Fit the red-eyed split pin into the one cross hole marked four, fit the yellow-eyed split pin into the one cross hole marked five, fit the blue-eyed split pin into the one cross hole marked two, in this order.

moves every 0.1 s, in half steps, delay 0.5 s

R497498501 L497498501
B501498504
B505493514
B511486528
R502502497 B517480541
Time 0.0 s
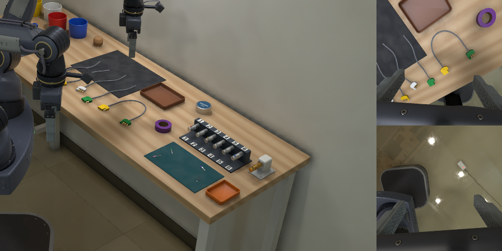C533 R440729580500600500512500401110e366678604 L479747734500600500512500401110e402684745

B521474553
B524470561
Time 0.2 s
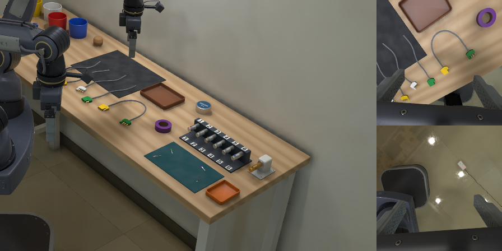C533 R440729580500600500512500401110e366678603 L479747734500600500512500401110e402684744

B527468567
B530465573
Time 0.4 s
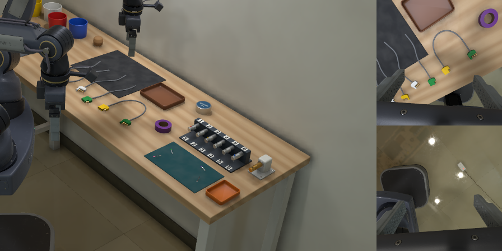C533 R446729581500600500516500401110e371678601 L479747736500600500516500401110e401684743

B530465574
B530466573
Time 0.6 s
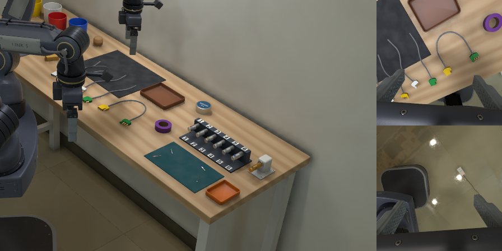C533 R458729583500600500524500403110e382678597 L478747740500600500524500403110e400684741

B527468567
B523472558
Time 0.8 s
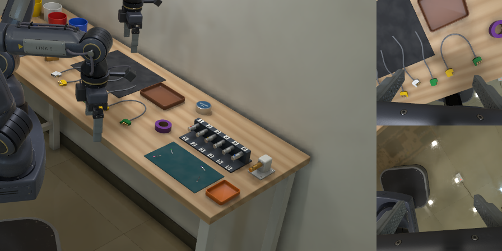C533 R469729585500600500531500405110e388678595 L477747744500600500531500405110e400684740

B519477548
B514483536
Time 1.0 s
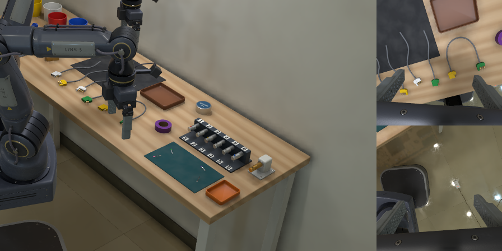C533 R485729591499600500541500409110e403678592 L476747749500600500541500409110e399684737

B509489523
B504495509
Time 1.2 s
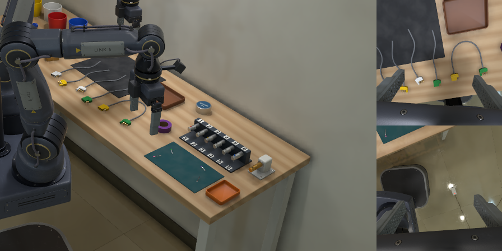C533 R500729598499600500551500414110e419678590 L474747754500600500551500414110e399684734

hold
hold
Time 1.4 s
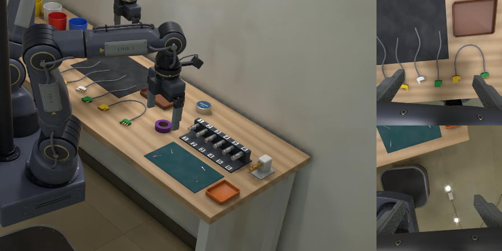C533 R513729606499600500559501419110e437678590 L472747759500600500559500419110e399684730

hold
L500500500
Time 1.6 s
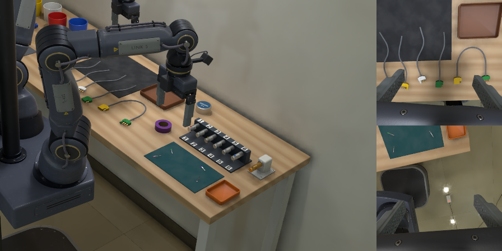C533 R517729609499600500562500421110e440678590 L471747761500600500562500421110e399684730

hold
hold
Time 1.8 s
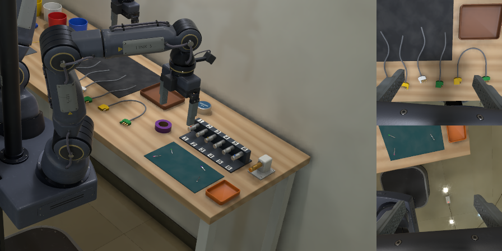C533 R518729609499600500562500422110e442678591 L471747761500600500562500422110e399684729

R499504509503490499460
R502512520504480500460
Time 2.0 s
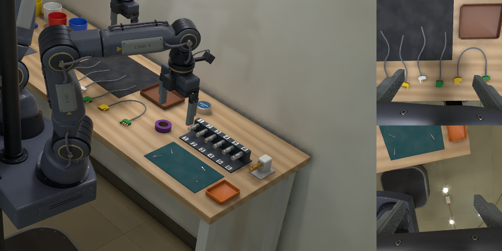C533 R518729609499600500562500422110e442678590 L470747761500600500562500422110e399684729

R506522532507472500460
R508530545508466498500
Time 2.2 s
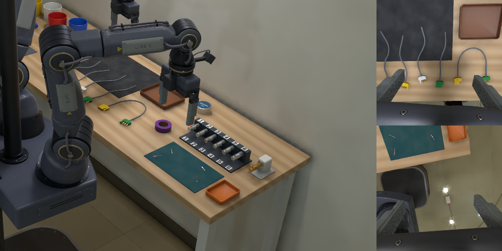C533 R518729609499600500562500422110e443678590 L471747761500600500562500422110e399684729

R510536556508464498460
R510540563510464499460
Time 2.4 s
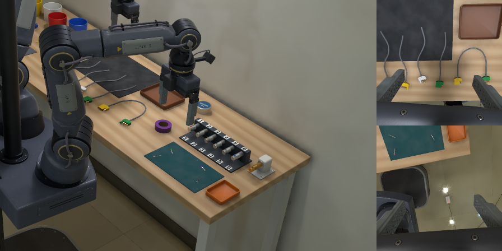C533 R518729610500600501564501423110e443678590 L470747761500600500562500422110e399684729

R512542564510464499460
R513544567510464499460
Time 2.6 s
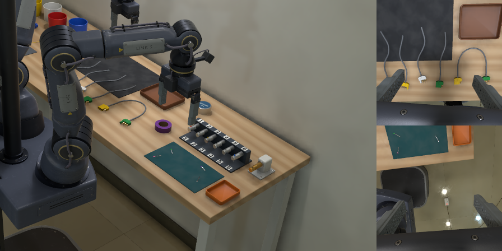C533 R519732614499600503572503431106e444678590 L471747761500600500562500422110e399684729

R513544567508464498460
R513546567508464498460
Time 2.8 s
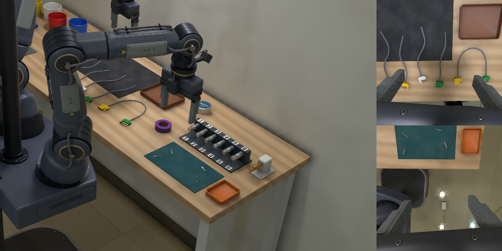C533 R520735618499600505579504439084e445678590 L471747761500600500562500422110e399684729

R512542564510464499472
R512542564510464499500
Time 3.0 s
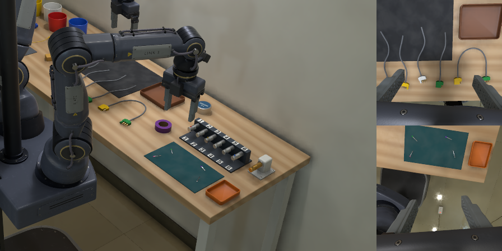C533 R521740625498600509586506450070e449679589 L471747761500600500562500422110e399684729

R511544566510464499500
R511546566510464499500
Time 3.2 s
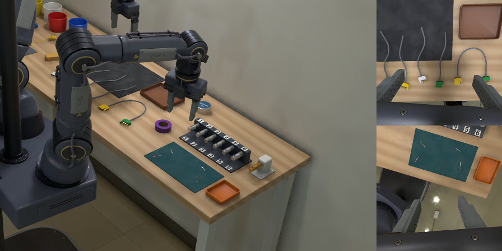C533 R523745632497599511592507463052e454679590 L470747761500600500562500422110e399684729

R512544564510466499500
R512544564508466498500
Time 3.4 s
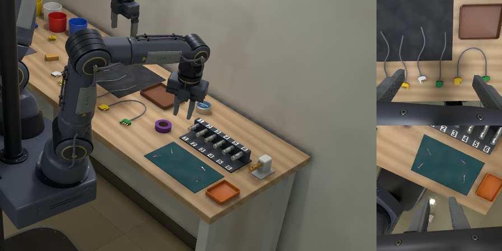C533 R525751642495599515598508480016e463679591 L471747761500600500562500422110e399684729

R512544564508464498500
R512546564510462499500
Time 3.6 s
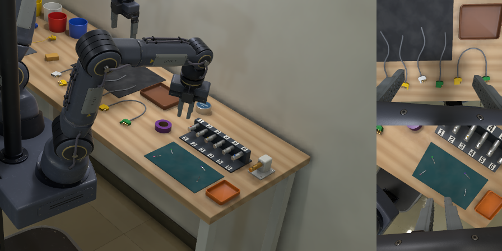C533 R526756649493598517599508494016e469680593 L470747761500600500562500422110e399684729

R512546564511464497500
R512548564511464497500
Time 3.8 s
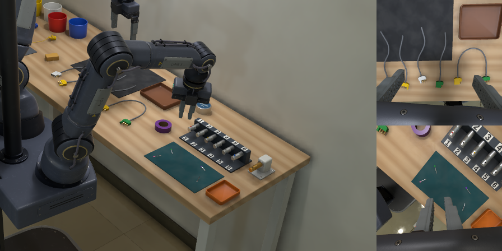C533 R527760654491598519600509504016e472681595 L471747761500600500562500422110e399684729

R513548562508464498500
R511550561508464498500
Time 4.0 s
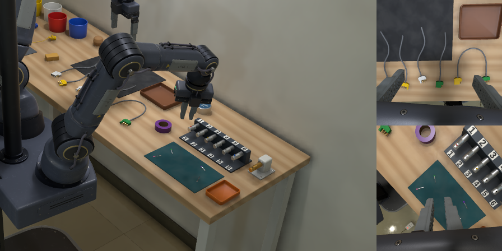C533 R529766663488597521597508521016e483684599 L470747761500600500562500422110e399684729

R510546556510466499500
R508538547510470499500
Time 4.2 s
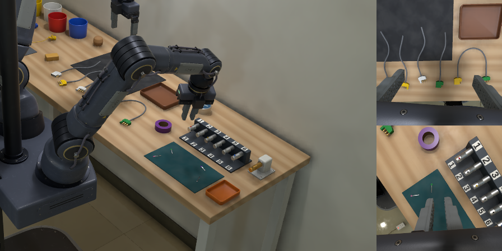C533 R531772671485596523593506535016e490687603 L471747761500600500562500422110e399684729

R506530536507476500500
R505524526504482498500
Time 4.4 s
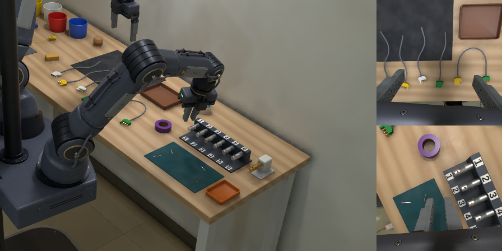C533 R532777677482596523588505548016e497691607 L470747761500600500562500422110e399684729

R502514515501490498500
R499506509
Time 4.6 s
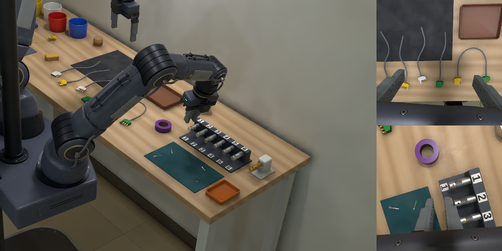C533 R533781682480595524582503557016e500694609 L471747761500600500562500422110e399684729

hold
hold
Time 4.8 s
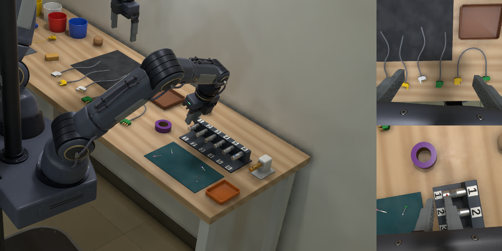C533 R534785687477594525576501565016e506698613 L471747761500600500562500422110e399684729

hold
hold
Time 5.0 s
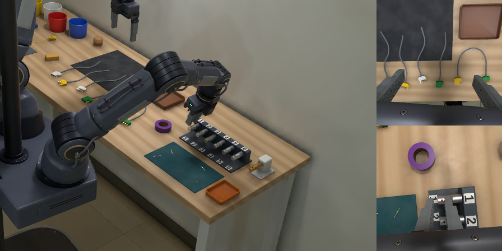C533 R535788690476594524572500570016e509701615 L471747761500600500562500422110e399684729

hold
hold
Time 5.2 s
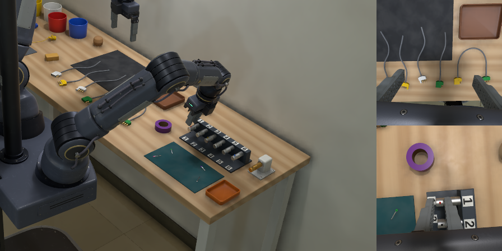C533 R535788691476594524571500570016e509702616 L470747761500600500562500422110e399684729

hold
R499504497
R502510497
R502514497
R499512497
R498510499
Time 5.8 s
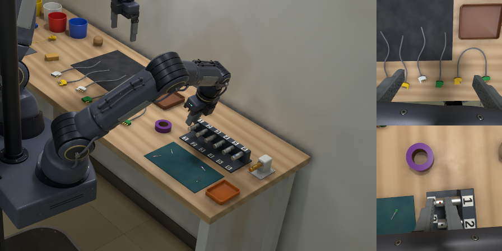C533 R535788691476594524571500570016e509702616 L470747761500600500562500422110e399684729

R498506499
hold
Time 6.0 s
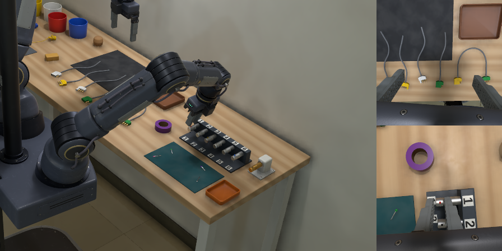C533 R535790690476594524571500570016e510702616 L470747761500600500562500422110e399684729

hold
R497498501503500499484
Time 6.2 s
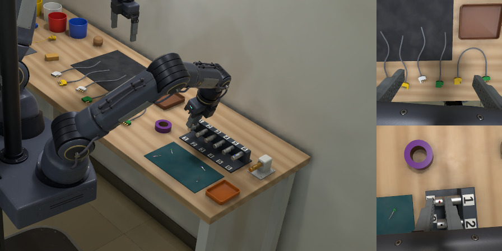C533 R536791690476594524571500570016e510703616 L471747761500600500562500422110e399684729

hold
R498498499500500500500
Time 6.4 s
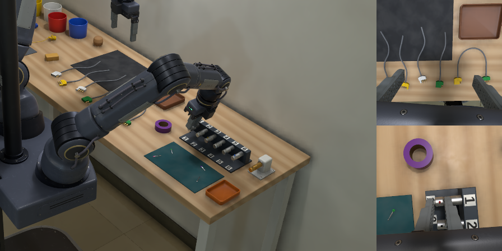C533 R536792690476594524571500570016e510703616 L470747761500600500562500422110e399684729

hold
hold
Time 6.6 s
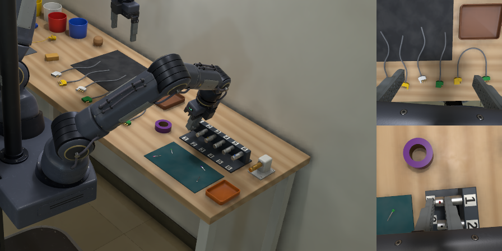C533 R536792690476594524571500570016e511703616 L470747761500600500562500422110e399684729

hold
hold
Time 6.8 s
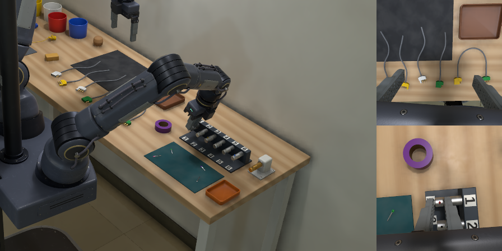C533 R535792690476594525571500570016e511703616 L470747761500600500562500422110e399684729

hold
R498490499
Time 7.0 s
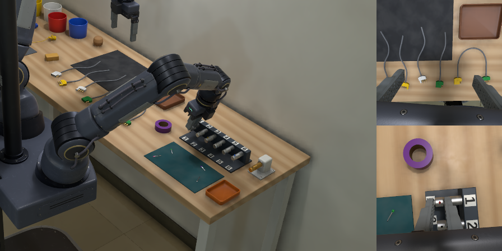C533 R535792690476594525571500570011e511703616 L470747761500600500562500422110e399684729

R498480499
R498472499
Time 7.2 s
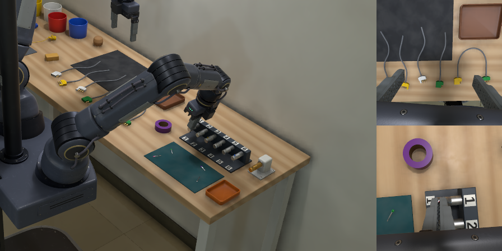C533 R536792690476594525571500570002e511703616 L471747761500600500562500422110e399684729

R498470499
R498470499
R499474497
R510484487
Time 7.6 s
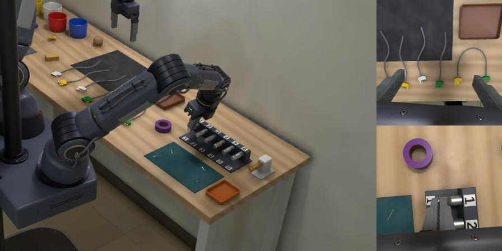C533 R536792690476594525571500570002e510703616 L471747761500600500562500422110e399684729

R523492474
R542496455
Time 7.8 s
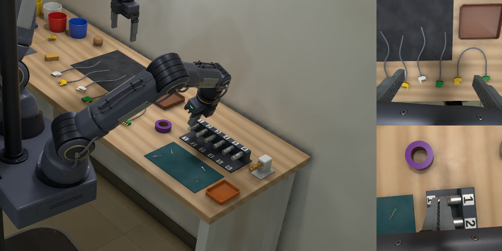C533 R536789690476594525571500570002e510702616 L470747761500600500562500422110e399684729

R556498440
R565500430
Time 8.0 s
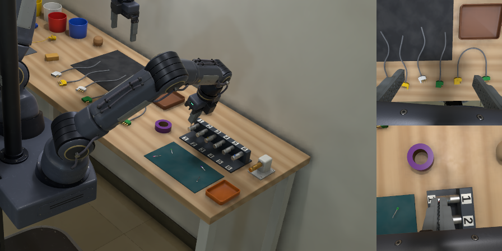C533 R536785690476594525571500570002e508700615 L470747761500600500562500422110e399684729

R563500433
R549502448
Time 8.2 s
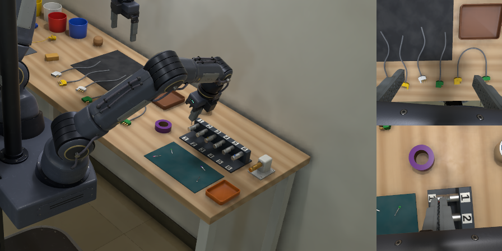C533 R537784688476594524571500570002e508701614 L470747761500600500562500422110e399684729

R532504463
R517504480
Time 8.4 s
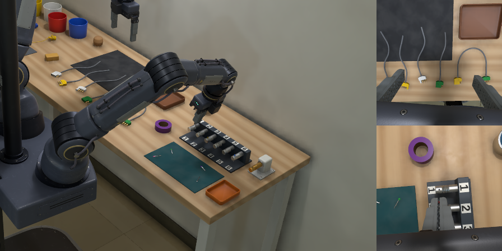C533 R541783685476594525571500570002e509701613 L470747761500600500562500422110e399684729

R507502493
R501500498
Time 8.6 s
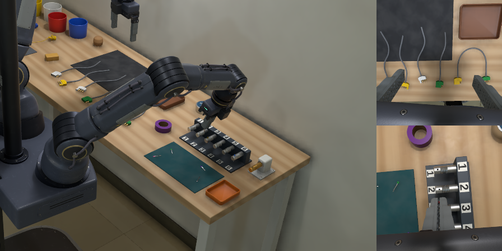C533 R550783675476594525571500570002e511703609 L471747761500600500562500422110e399684729

R498498499
hold
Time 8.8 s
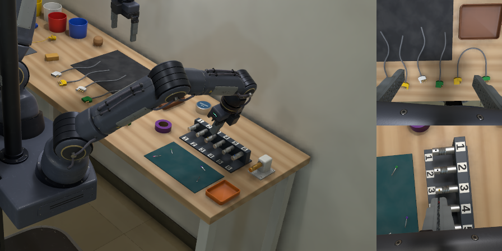C533 R554784671476594525571500570002e511704608 L471747761500600500562500422110e399684729

hold
hold
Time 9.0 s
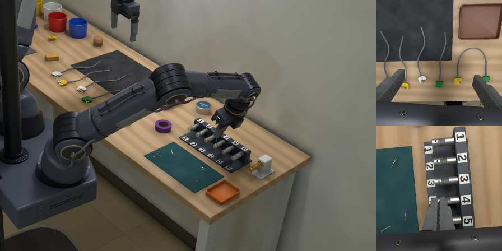C533 R556784669476594525571500570002e512705607 L471747761500600500562500422110e399684729

hold
R497498501
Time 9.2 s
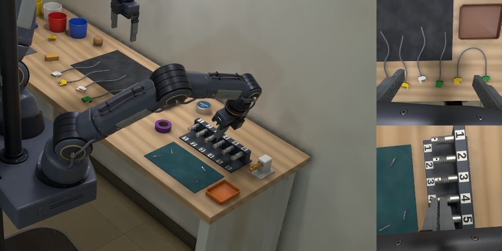C533 R557785669476594525571500570002e512705607 L471747761500600500562500422110e399684729

hold
R497498501
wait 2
R498500499
R498504499
R498506499
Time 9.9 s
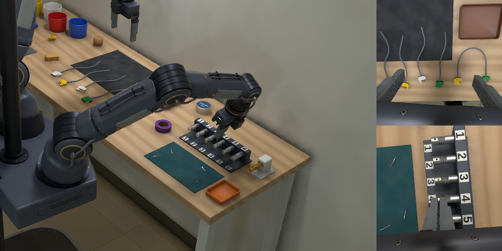C533 R557784669476594525571500570002e512705607 L471747761500600500562500422110e399684729

R498506499
R498506499
R497506501
R497504501
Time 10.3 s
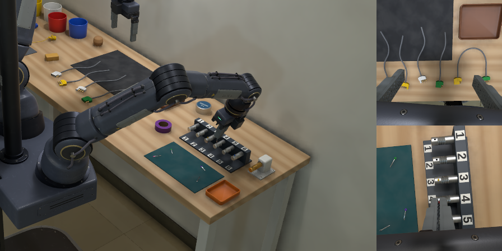C533 R557784669476594525571500570002e512705608 L471747761500600500562500422110e399684729

hold
hold
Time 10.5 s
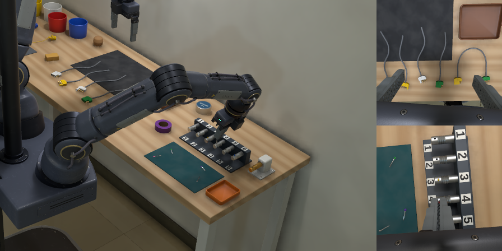C533 R557785669476594525571500570002e512705608 L471747761500600500562500422110e399684729

hold
R498506499
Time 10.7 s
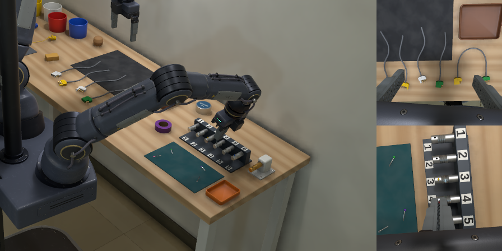C533 R557786669476594525571500570002e512706607 L471747761500600500562500422110e399684729

R498516499
R498520499
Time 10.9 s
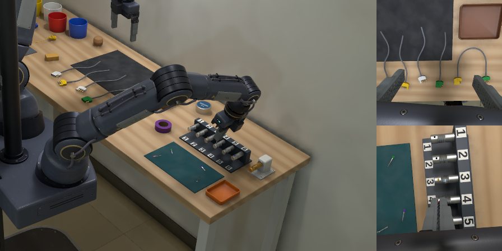C533 R556787669476594525571500570002e513706608 L471747761500600500562500422110e399684729

R498518499e511514497
R498514499
R498510499500500500515
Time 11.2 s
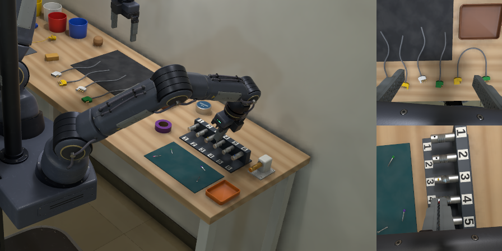C533 R556787669476594525571500570002e513706608 L471747761500600500562500422110e399684729

hold
hold
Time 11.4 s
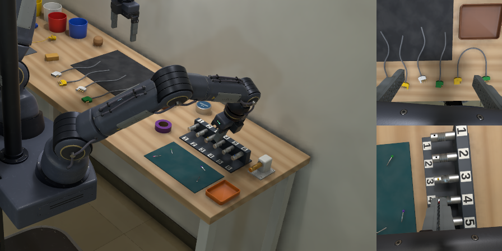C533 R557789669476594525571500570002e513707608 L471747761500600500562500422110e399684729

hold
hold
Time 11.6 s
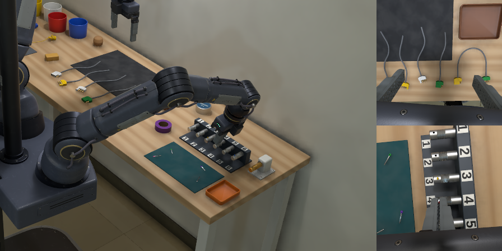C533 R557791669476594524571500570002e514708607 L471747761500600500562500422110e399684729

R497498501
hold
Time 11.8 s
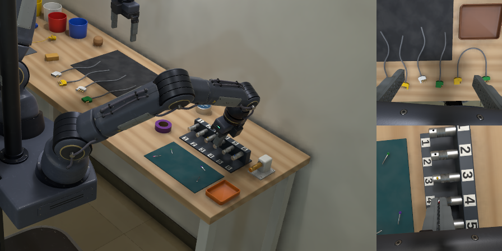C533 R557792669476594525571500570002e515708607 L471747761500600500562500422110e399684729

hold
hold
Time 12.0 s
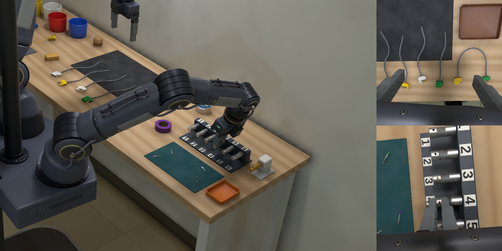C533 R557792669476594525571500570014e515709607 L471747761500600500562500422110e399684729

R498490499
R497482501
R491482506
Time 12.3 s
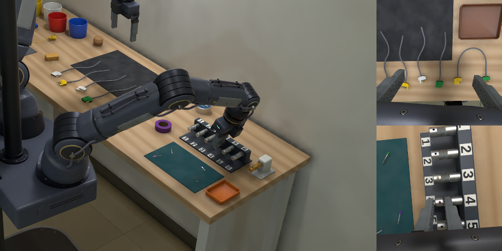C533 R557792669476594524571500570017e515709607 L471747761500600500562500422110e399684729

R483486516
R475490525
R470496529
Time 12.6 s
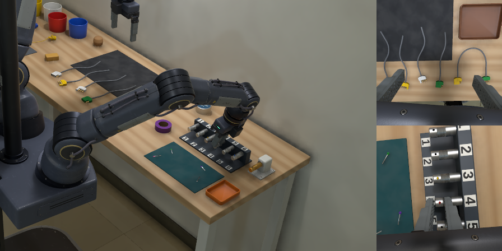C533 R557792669476594524571500570017e515708607 L471747761500600500562500422110e399684729

R473502525
R482504517
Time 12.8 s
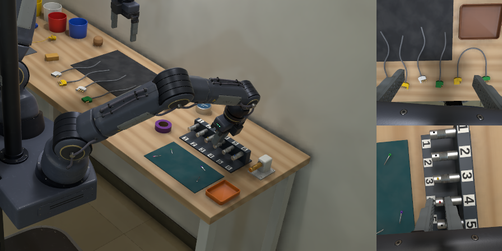C533 R556790669476594524571500570017e514708607 L471747761500600500562500422110e399684729

R489504510
hold
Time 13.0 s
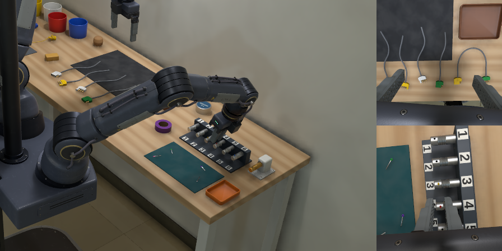C533 R554789671476594524571500570017e513707608 L471747761500600500562500422110e399684729

R497500501
hold
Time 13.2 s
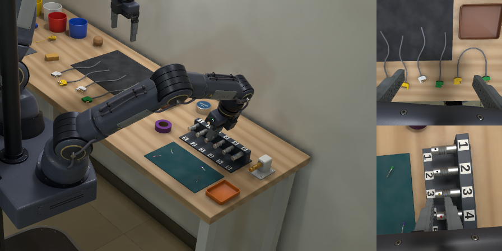C533 R551789674476594524571500570017e513706609 L470747761500600500562500422110e399684729

hold
hold
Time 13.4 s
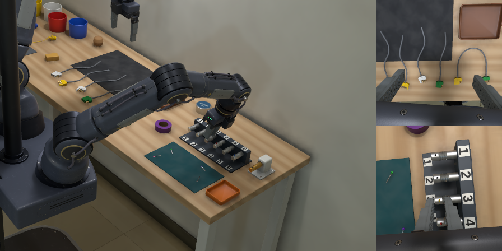C533 R550790676476594524571500570017e512706609 L471747761500600500562500422110e399684729

R498504499
R498508499
R498510499
R498506499
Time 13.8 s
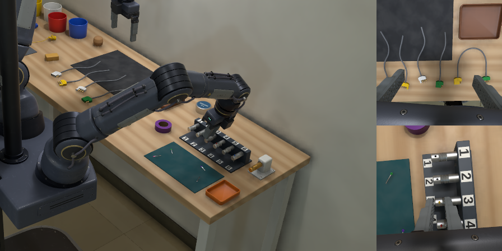C533 R550790676476594524571500570017e513706610 L471747761500600500562500422110e399684729

hold
hold
R498498499500500500483
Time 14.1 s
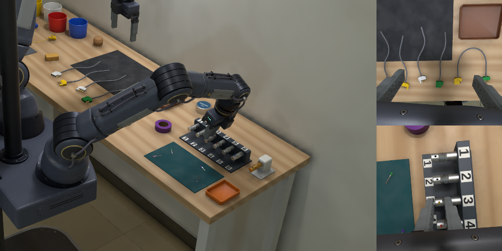C533 R550790676476594524571500570017e513706610 L471747761500600500562500422110e399684729

hold
hold
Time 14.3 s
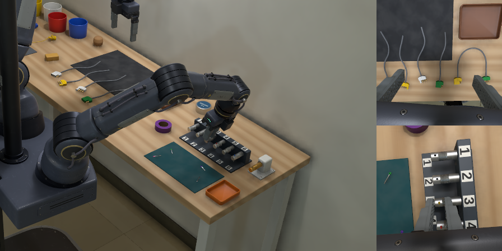C533 R550792676476594524571500570017e513706610 L471747761500600500562500422110e399684729

hold
hold
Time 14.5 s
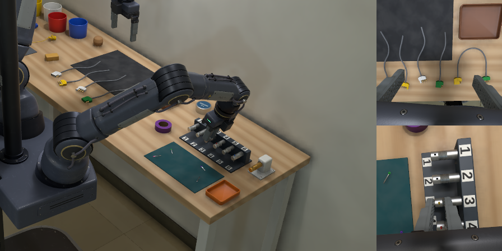C533 R550792676476594524571500570017e513706610 L471747761500600500562500422110e399684729

hold
hold
hold
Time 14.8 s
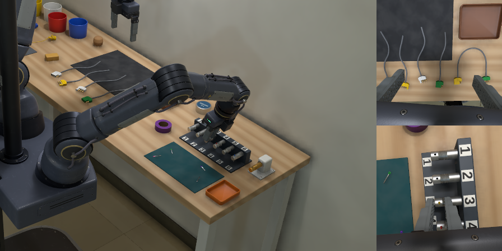C533 R550792676476594524571500570005e513706610 L471747761500600500562500422110e399684729

R498490499
R498480499
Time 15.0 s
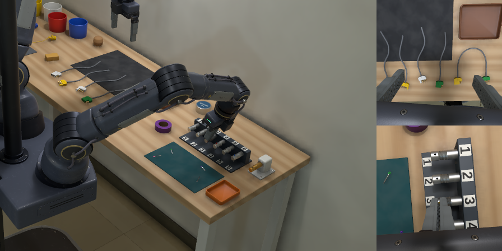C533 R550792676476594524571500570002e513706610 L471747761500600500562500422110e399684729

R498472499
R497470501
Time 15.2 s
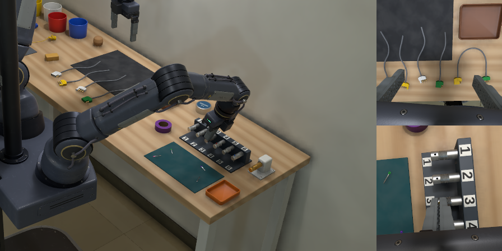C533 R550792676476594524571500570002e513706610 L471747761500600500562500422110e399684729

R497472501
R499476497
R505482492
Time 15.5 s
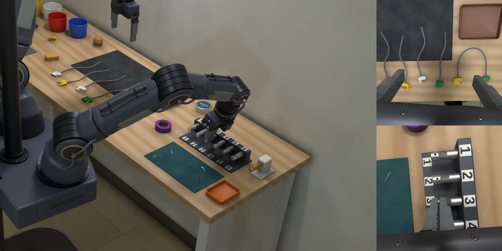C533 R550791676476594524571500570002e513706610 L471747761500600500562500422110e399684729

R513490482
R528496470
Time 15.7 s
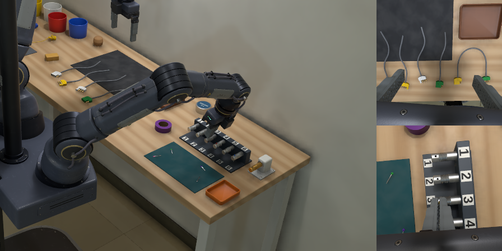C533 R550789676476594524571500570002e512705609 L471747761500600500562500422110e399684729

R537500459
R542500455
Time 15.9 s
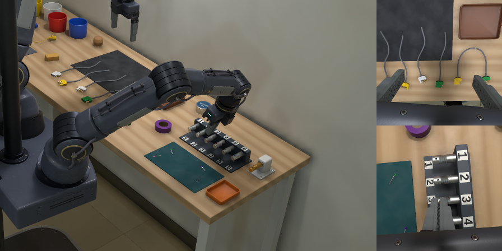C533 R550786676476594524571500570002e511704609 L470747761500600500562500422110e399684729

R541500457
R531502465
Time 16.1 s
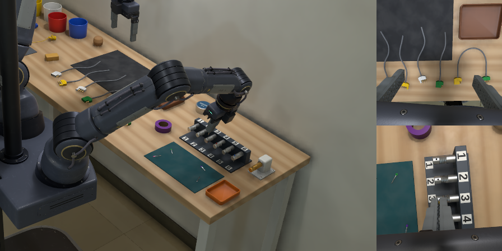C533 R550784675476594524571500570002e511704609 L470747761500600500562500422110e399684729

R520504475
R511502486
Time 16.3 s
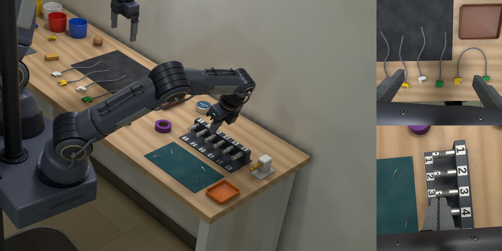C533 R553783672476594524571500570002e511704608 L470747761500600500562500422110e399684729

R504502493
hold
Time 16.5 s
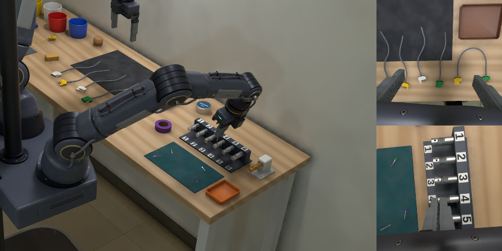C533 R559784666476594525571500570002e513707606 L471747761500600500562500422110e399684729

hold
hold
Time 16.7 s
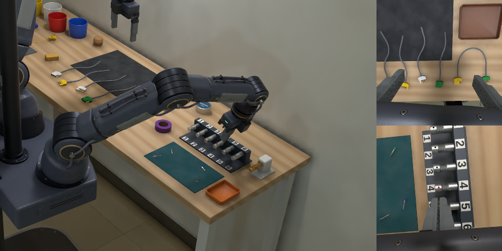C533 R562784664476594525571500570002e514708606 L471747761500600500562500422110e399684729

R497500501
R497504501
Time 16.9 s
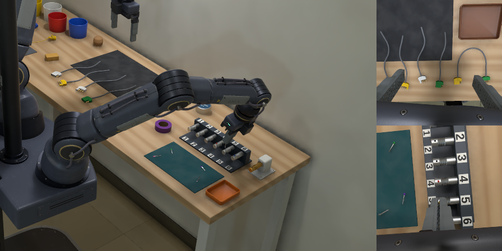C533 R563784662476594525571500570002e514708606 L471747761500600500562500422110e399684729

R498506499
R498506499
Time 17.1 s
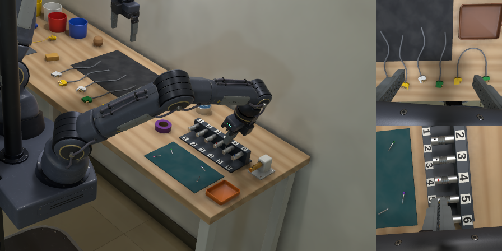C533 R564785662476594524571500570002e514709606 L471747761500600500562500422110e399684729

R498506499
R497506501
hold
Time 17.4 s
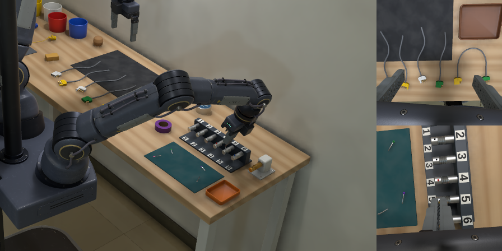C533 R563785662476594525571500570002e515709606 L471747761500600500562500422110e399684729

hold
hold
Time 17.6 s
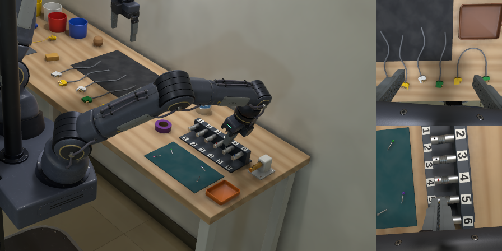C533 R564786662476594524571500570002e515709606 L471747761500600500562500422110e399684729

R498506499
R498514499
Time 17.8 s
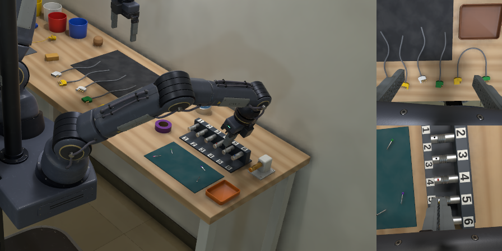C533 R564787662476594524571500570002e515709606 L471747761500600500562500422110e399684729

R498520499
R498518499
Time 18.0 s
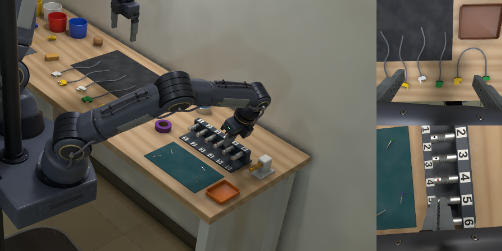C533 R563787662476594524571500570002e515709606 L471747761500600500562500422110e399684729

R498512499
R498508499500500500514
hold
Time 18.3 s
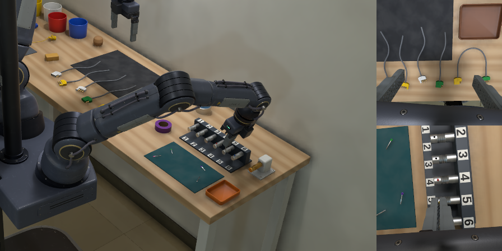C533 R563788662476594524571500570002e515710606 L471747761500600500562500422110e399684729

hold
hold
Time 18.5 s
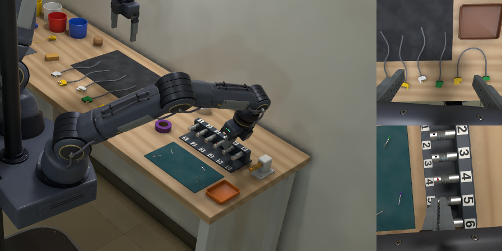C533 R564791662476594524571500570002e516711606 L471747761500600500562500422110e399684729

hold
R497498501
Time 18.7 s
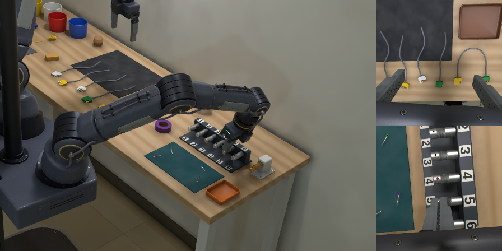C533 R564792662476594525571500570002e516711606 L471747761500600500562500422110e399684729

hold
hold
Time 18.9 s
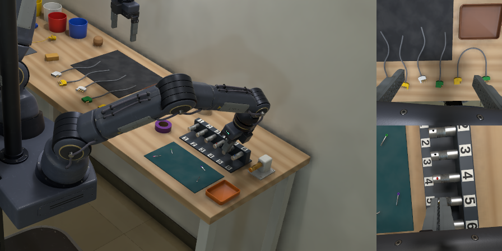C533 R564792662476594525571500570002e516711606 L471747761500600500562500422110e399684729

R497490501
R500482500
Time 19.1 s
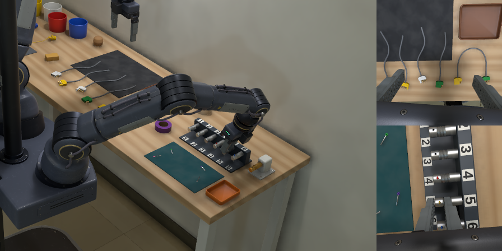C533 R564792662476594524571500570016e516711606 L471747761500600500562500422110e399684729

R506482494
R511486486
R520492475
R525498471
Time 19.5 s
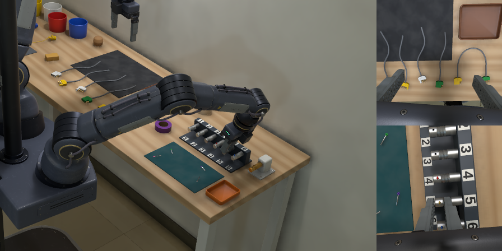C533 R564792662476594524571500570016e516711606 L471747761500600500562500422110e399684729

R523502474
R515504483
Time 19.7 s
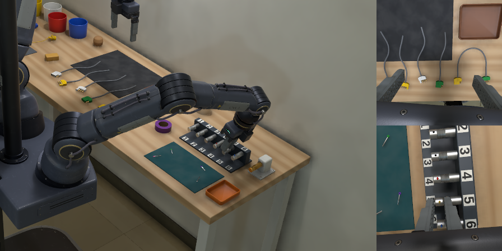C533 R564790661476594524571500570016e516711606 L471747761500600500562500422110e399684729

R506504490
R502502497
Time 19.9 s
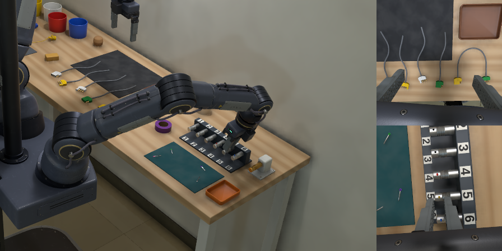C533 R566789660476594524571500570016e516711605 L471747761500600500562500422110e399684729

hold
hold
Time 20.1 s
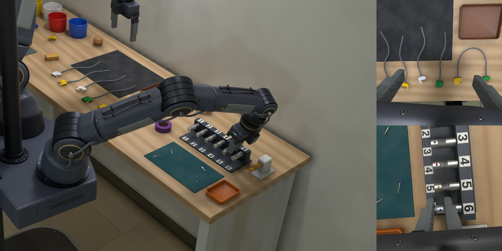C533 R569789656475594525571500570016e517713605 L471747761500600500562500422110e399684729

hold
R498502499
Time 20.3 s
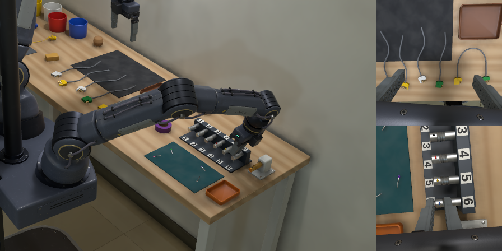C533 R570790655475594525571500570016e518714605 L471747761500600500562500422110e399684729

R498508499
R498508499
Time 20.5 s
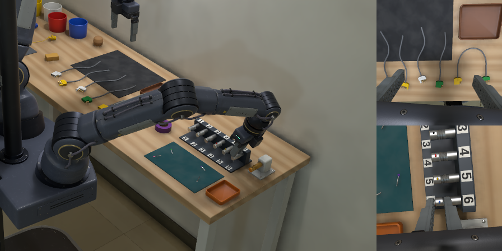C533 R571790655475594524571500570016e518714605 L471747761500600500562500422110e399684729

R497504501
hold
R497500501501500498484
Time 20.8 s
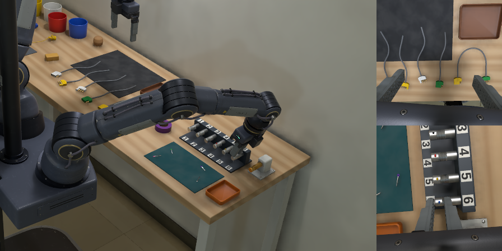C533 R571791655476594525571500570016e518714605 L471747761500600500562500422110e399684729

hold
hold
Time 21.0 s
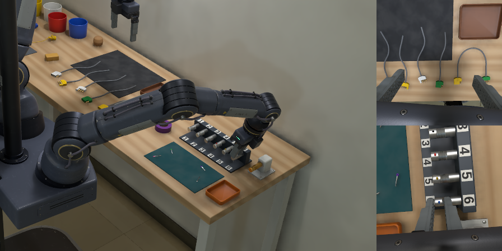C533 R571792655475594525571500570016e518715605 L471747761500600500562500422110e399684729

hold
hold
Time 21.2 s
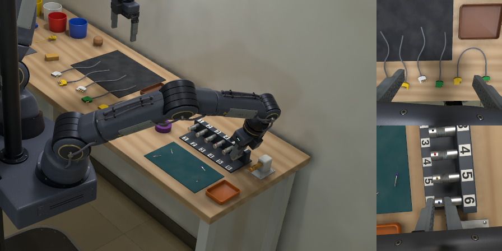C533 R571792655476594524571500570016e519715605 L471747761500600500562500422110e399684729

hold
hold
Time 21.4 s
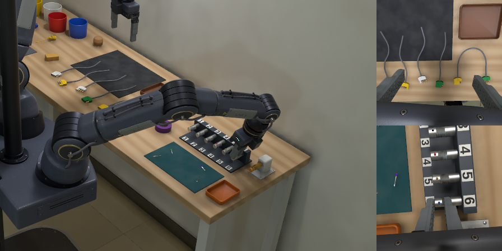C533 R571792655476594525571500570016e518715604 L471747761500600500562500422110e399684729

hold
R498488499
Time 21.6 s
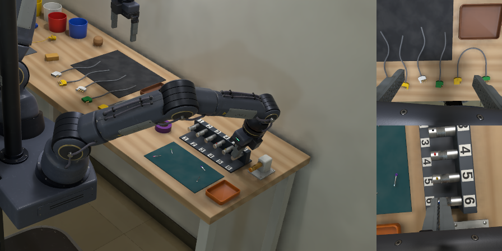C533 R571792655476594525571500570002e518714604 L471747761500600500562500422110e399684729

R497480498
R497472501
R497470501
R497472501
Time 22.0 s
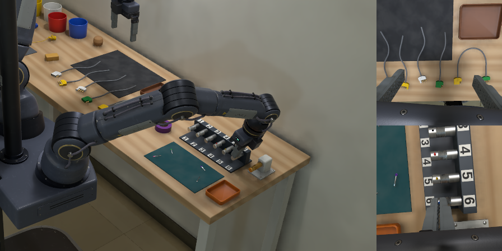C533 R571792655476594525571500570002e518714604 L471747761500600500562500422110e399684729

R497476501
R488484509
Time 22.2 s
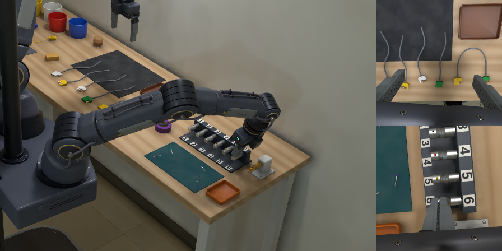C533 R571790655476594525571499570002e518714604 L471747761500600500562500422110e399684729

R474490524
R454496544
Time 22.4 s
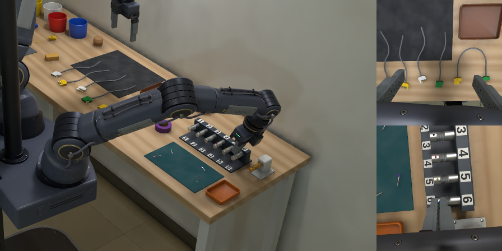C533 R571788655476594525571499570002e517713604 L471747761500600500562500422110e399684729

R439498561
R429498569
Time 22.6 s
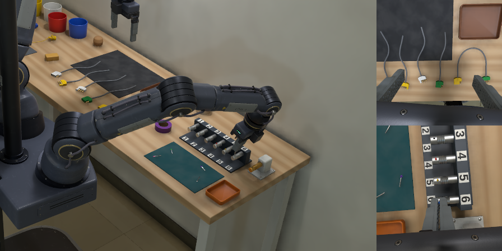C533 R571785655476594525571499570002e517712604 L471747761500600500562500422110e399684729

R424498573
R429498569
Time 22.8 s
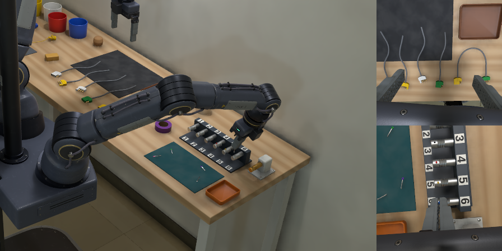C533 R569784656476594525571499570002e516711605 L471747761500600500562500422110e399684729

R439498561
R452500548
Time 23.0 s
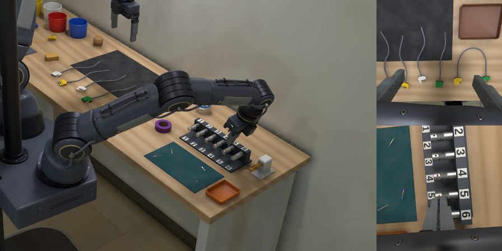C533 R564784662476594525571500570002e515709605 L471747761500600500562500422110e399684729

R469502530
R483502516
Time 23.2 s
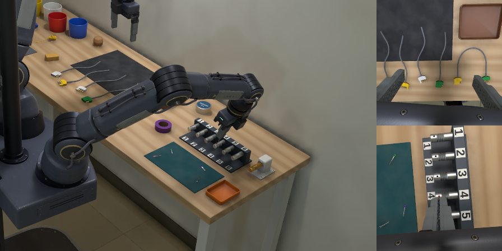C533 R554784672476594525571500570002e511704608 L471747761500600500562500422110e399684729

R490502508
hold
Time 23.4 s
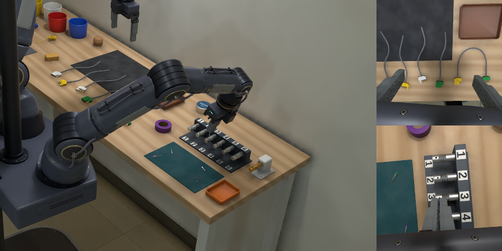C533 R547784679476594525571500570002e510703610 L471747761500600500562500422110e399684729

hold
hold
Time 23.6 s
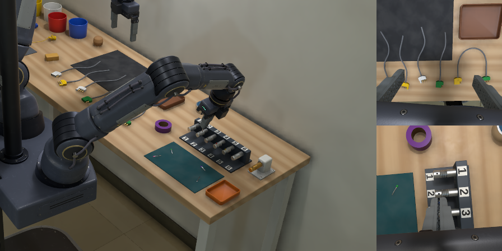C533 R544784682476594525571500570002e509702612 L470747761500600500562500422110e399684729

R497502498
R497506498
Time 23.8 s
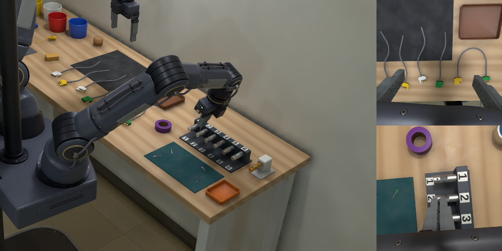C533 R543785683476594525571500570002e509702612 L471747761500600500562500422110e399684729

R498506499
R498506499
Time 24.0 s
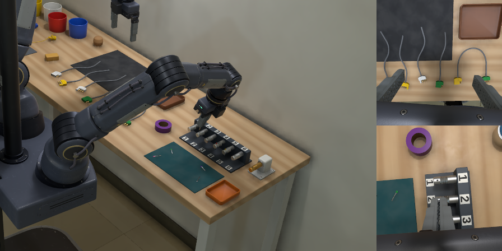C533 R543785683476594525571500570002e509702612 L471747761500600500562500422110e399684729

R498506499
R498506499
hold
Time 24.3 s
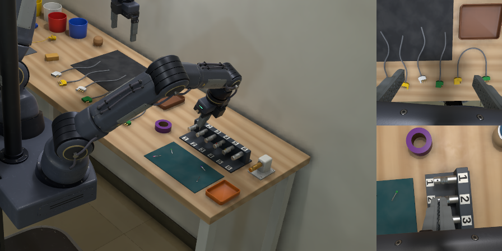C533 R543785683476594525571500570002e509702612 L471747761500600500562500422110e399684729

R498500499
hold
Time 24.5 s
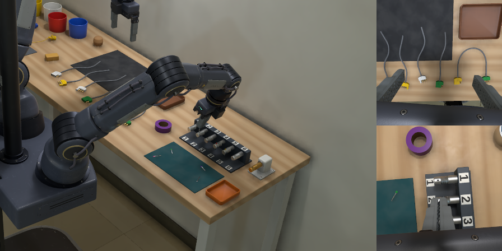C533 R543786683476594525571500570002e510702612 L471747761500600500562500422110e399684729

hold
R498506499
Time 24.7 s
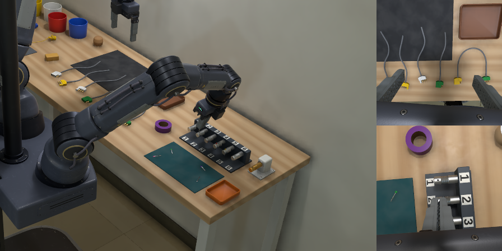C533 R542787683476594525571500570002e510703612 L471747761500600500562500422110e399684729

R498516499
R498520499
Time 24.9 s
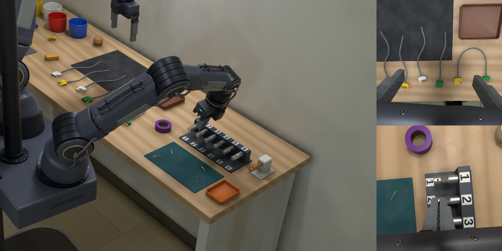C533 R542787683476594525571500570002e510703612 L471747761500600500562500422110e399684729

R498516499
R498512499
R498508499500500500514
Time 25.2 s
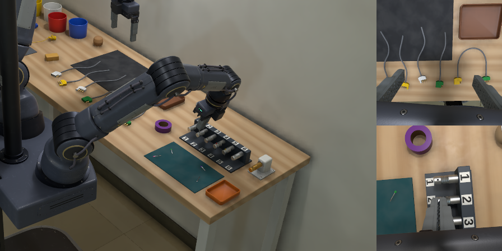C533 R542788683476594525571500570002e510703612 L470747761500600500562500422110e399684729

R498504499
hold
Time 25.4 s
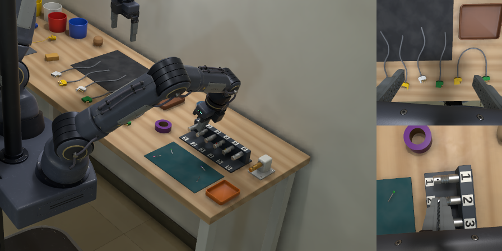C533 R542790683476594525571500570002e511703612 L471747761500600500562500422110e399684729

hold
hold
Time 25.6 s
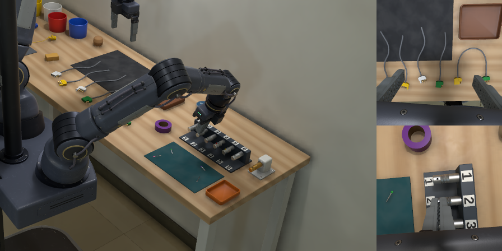C533 R543791683476594525571500570002e511704613 L471747761500600500562500422110e399684729

hold
hold
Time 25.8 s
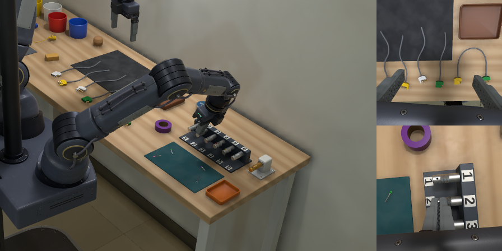C533 R543792683476594525571500570002e512704613 L471747761500600500562500422110e399684729

hold
R498486499
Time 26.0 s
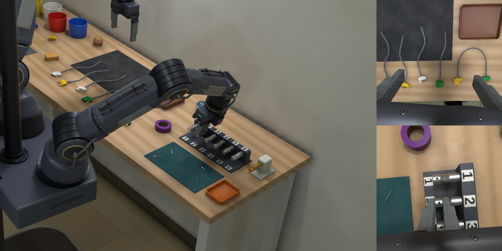C533 R543792683476594525571500570016e512705613 L471747761500600500562500422110e399684729

R499470497
R503448495
R509432489
R514424485
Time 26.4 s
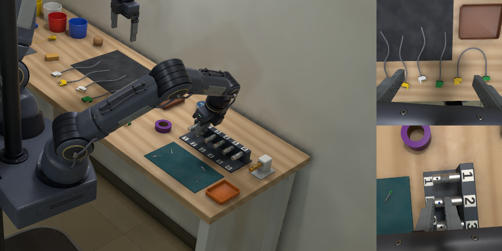C533 R543792683476594525571500570016e512705613 L471747761500600500562500422110e399684729

R516430482
R513444482
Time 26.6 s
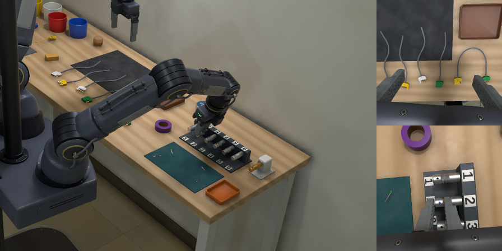C533 R543792683476594525571500570016e512704613 L471747761500600500562500422110e399684729

R510462487
R504482493
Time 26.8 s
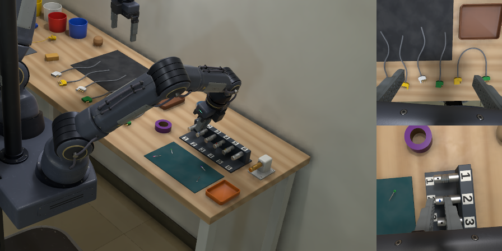C533 R543787683476594525571500570016e510702612 L471747761500600500562500422110e399684729

hold
hold
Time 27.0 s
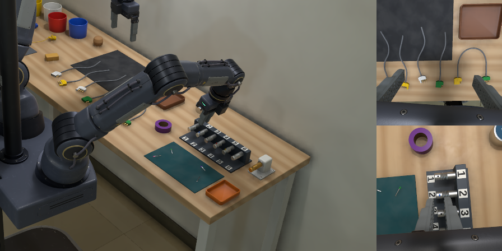C533 R545778681476594525571499570016e508700611 L470747761500600500562500422110e399684729

hold
hold
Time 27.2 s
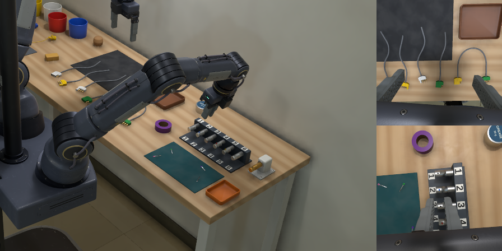C533 R547771679476594525571499570016e506699610 L470747761500600500562500422110e399684729

hold
hold
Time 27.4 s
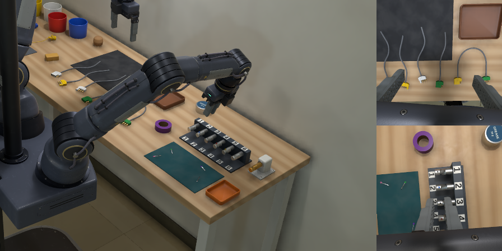C533 R547770678476594525571499570016e506699610 L471747761500600500562500422110e399684729

hold
hold
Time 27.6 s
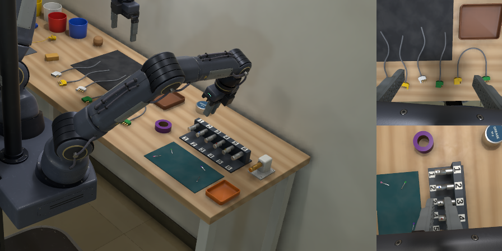C533 R547770678476594525571500570016e506699610 L471747761500600500562500422110e399684729

R498498499
hold
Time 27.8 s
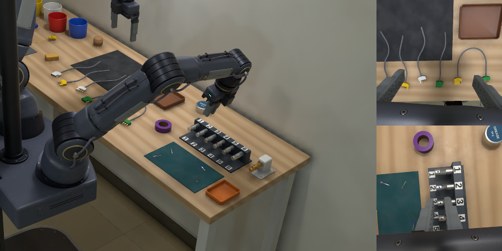C533 R547770678476594525571500570016e506699610 L471747761500600500562500422110e399684729

hold
hold
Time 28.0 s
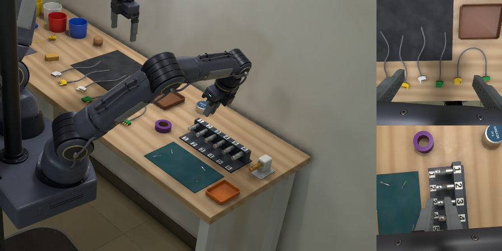C533 R547770678476594525571500570016e506699610 L471747761500600500562500422110e399684729

hold
hold
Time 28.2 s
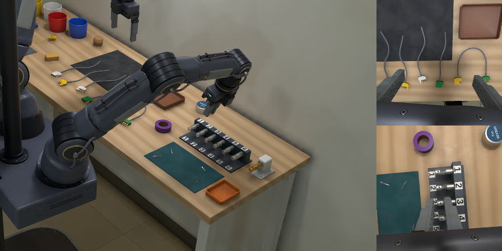C533 R547770678476594525571500570016e506699610 L471747761500600500562500422110e399684729

done
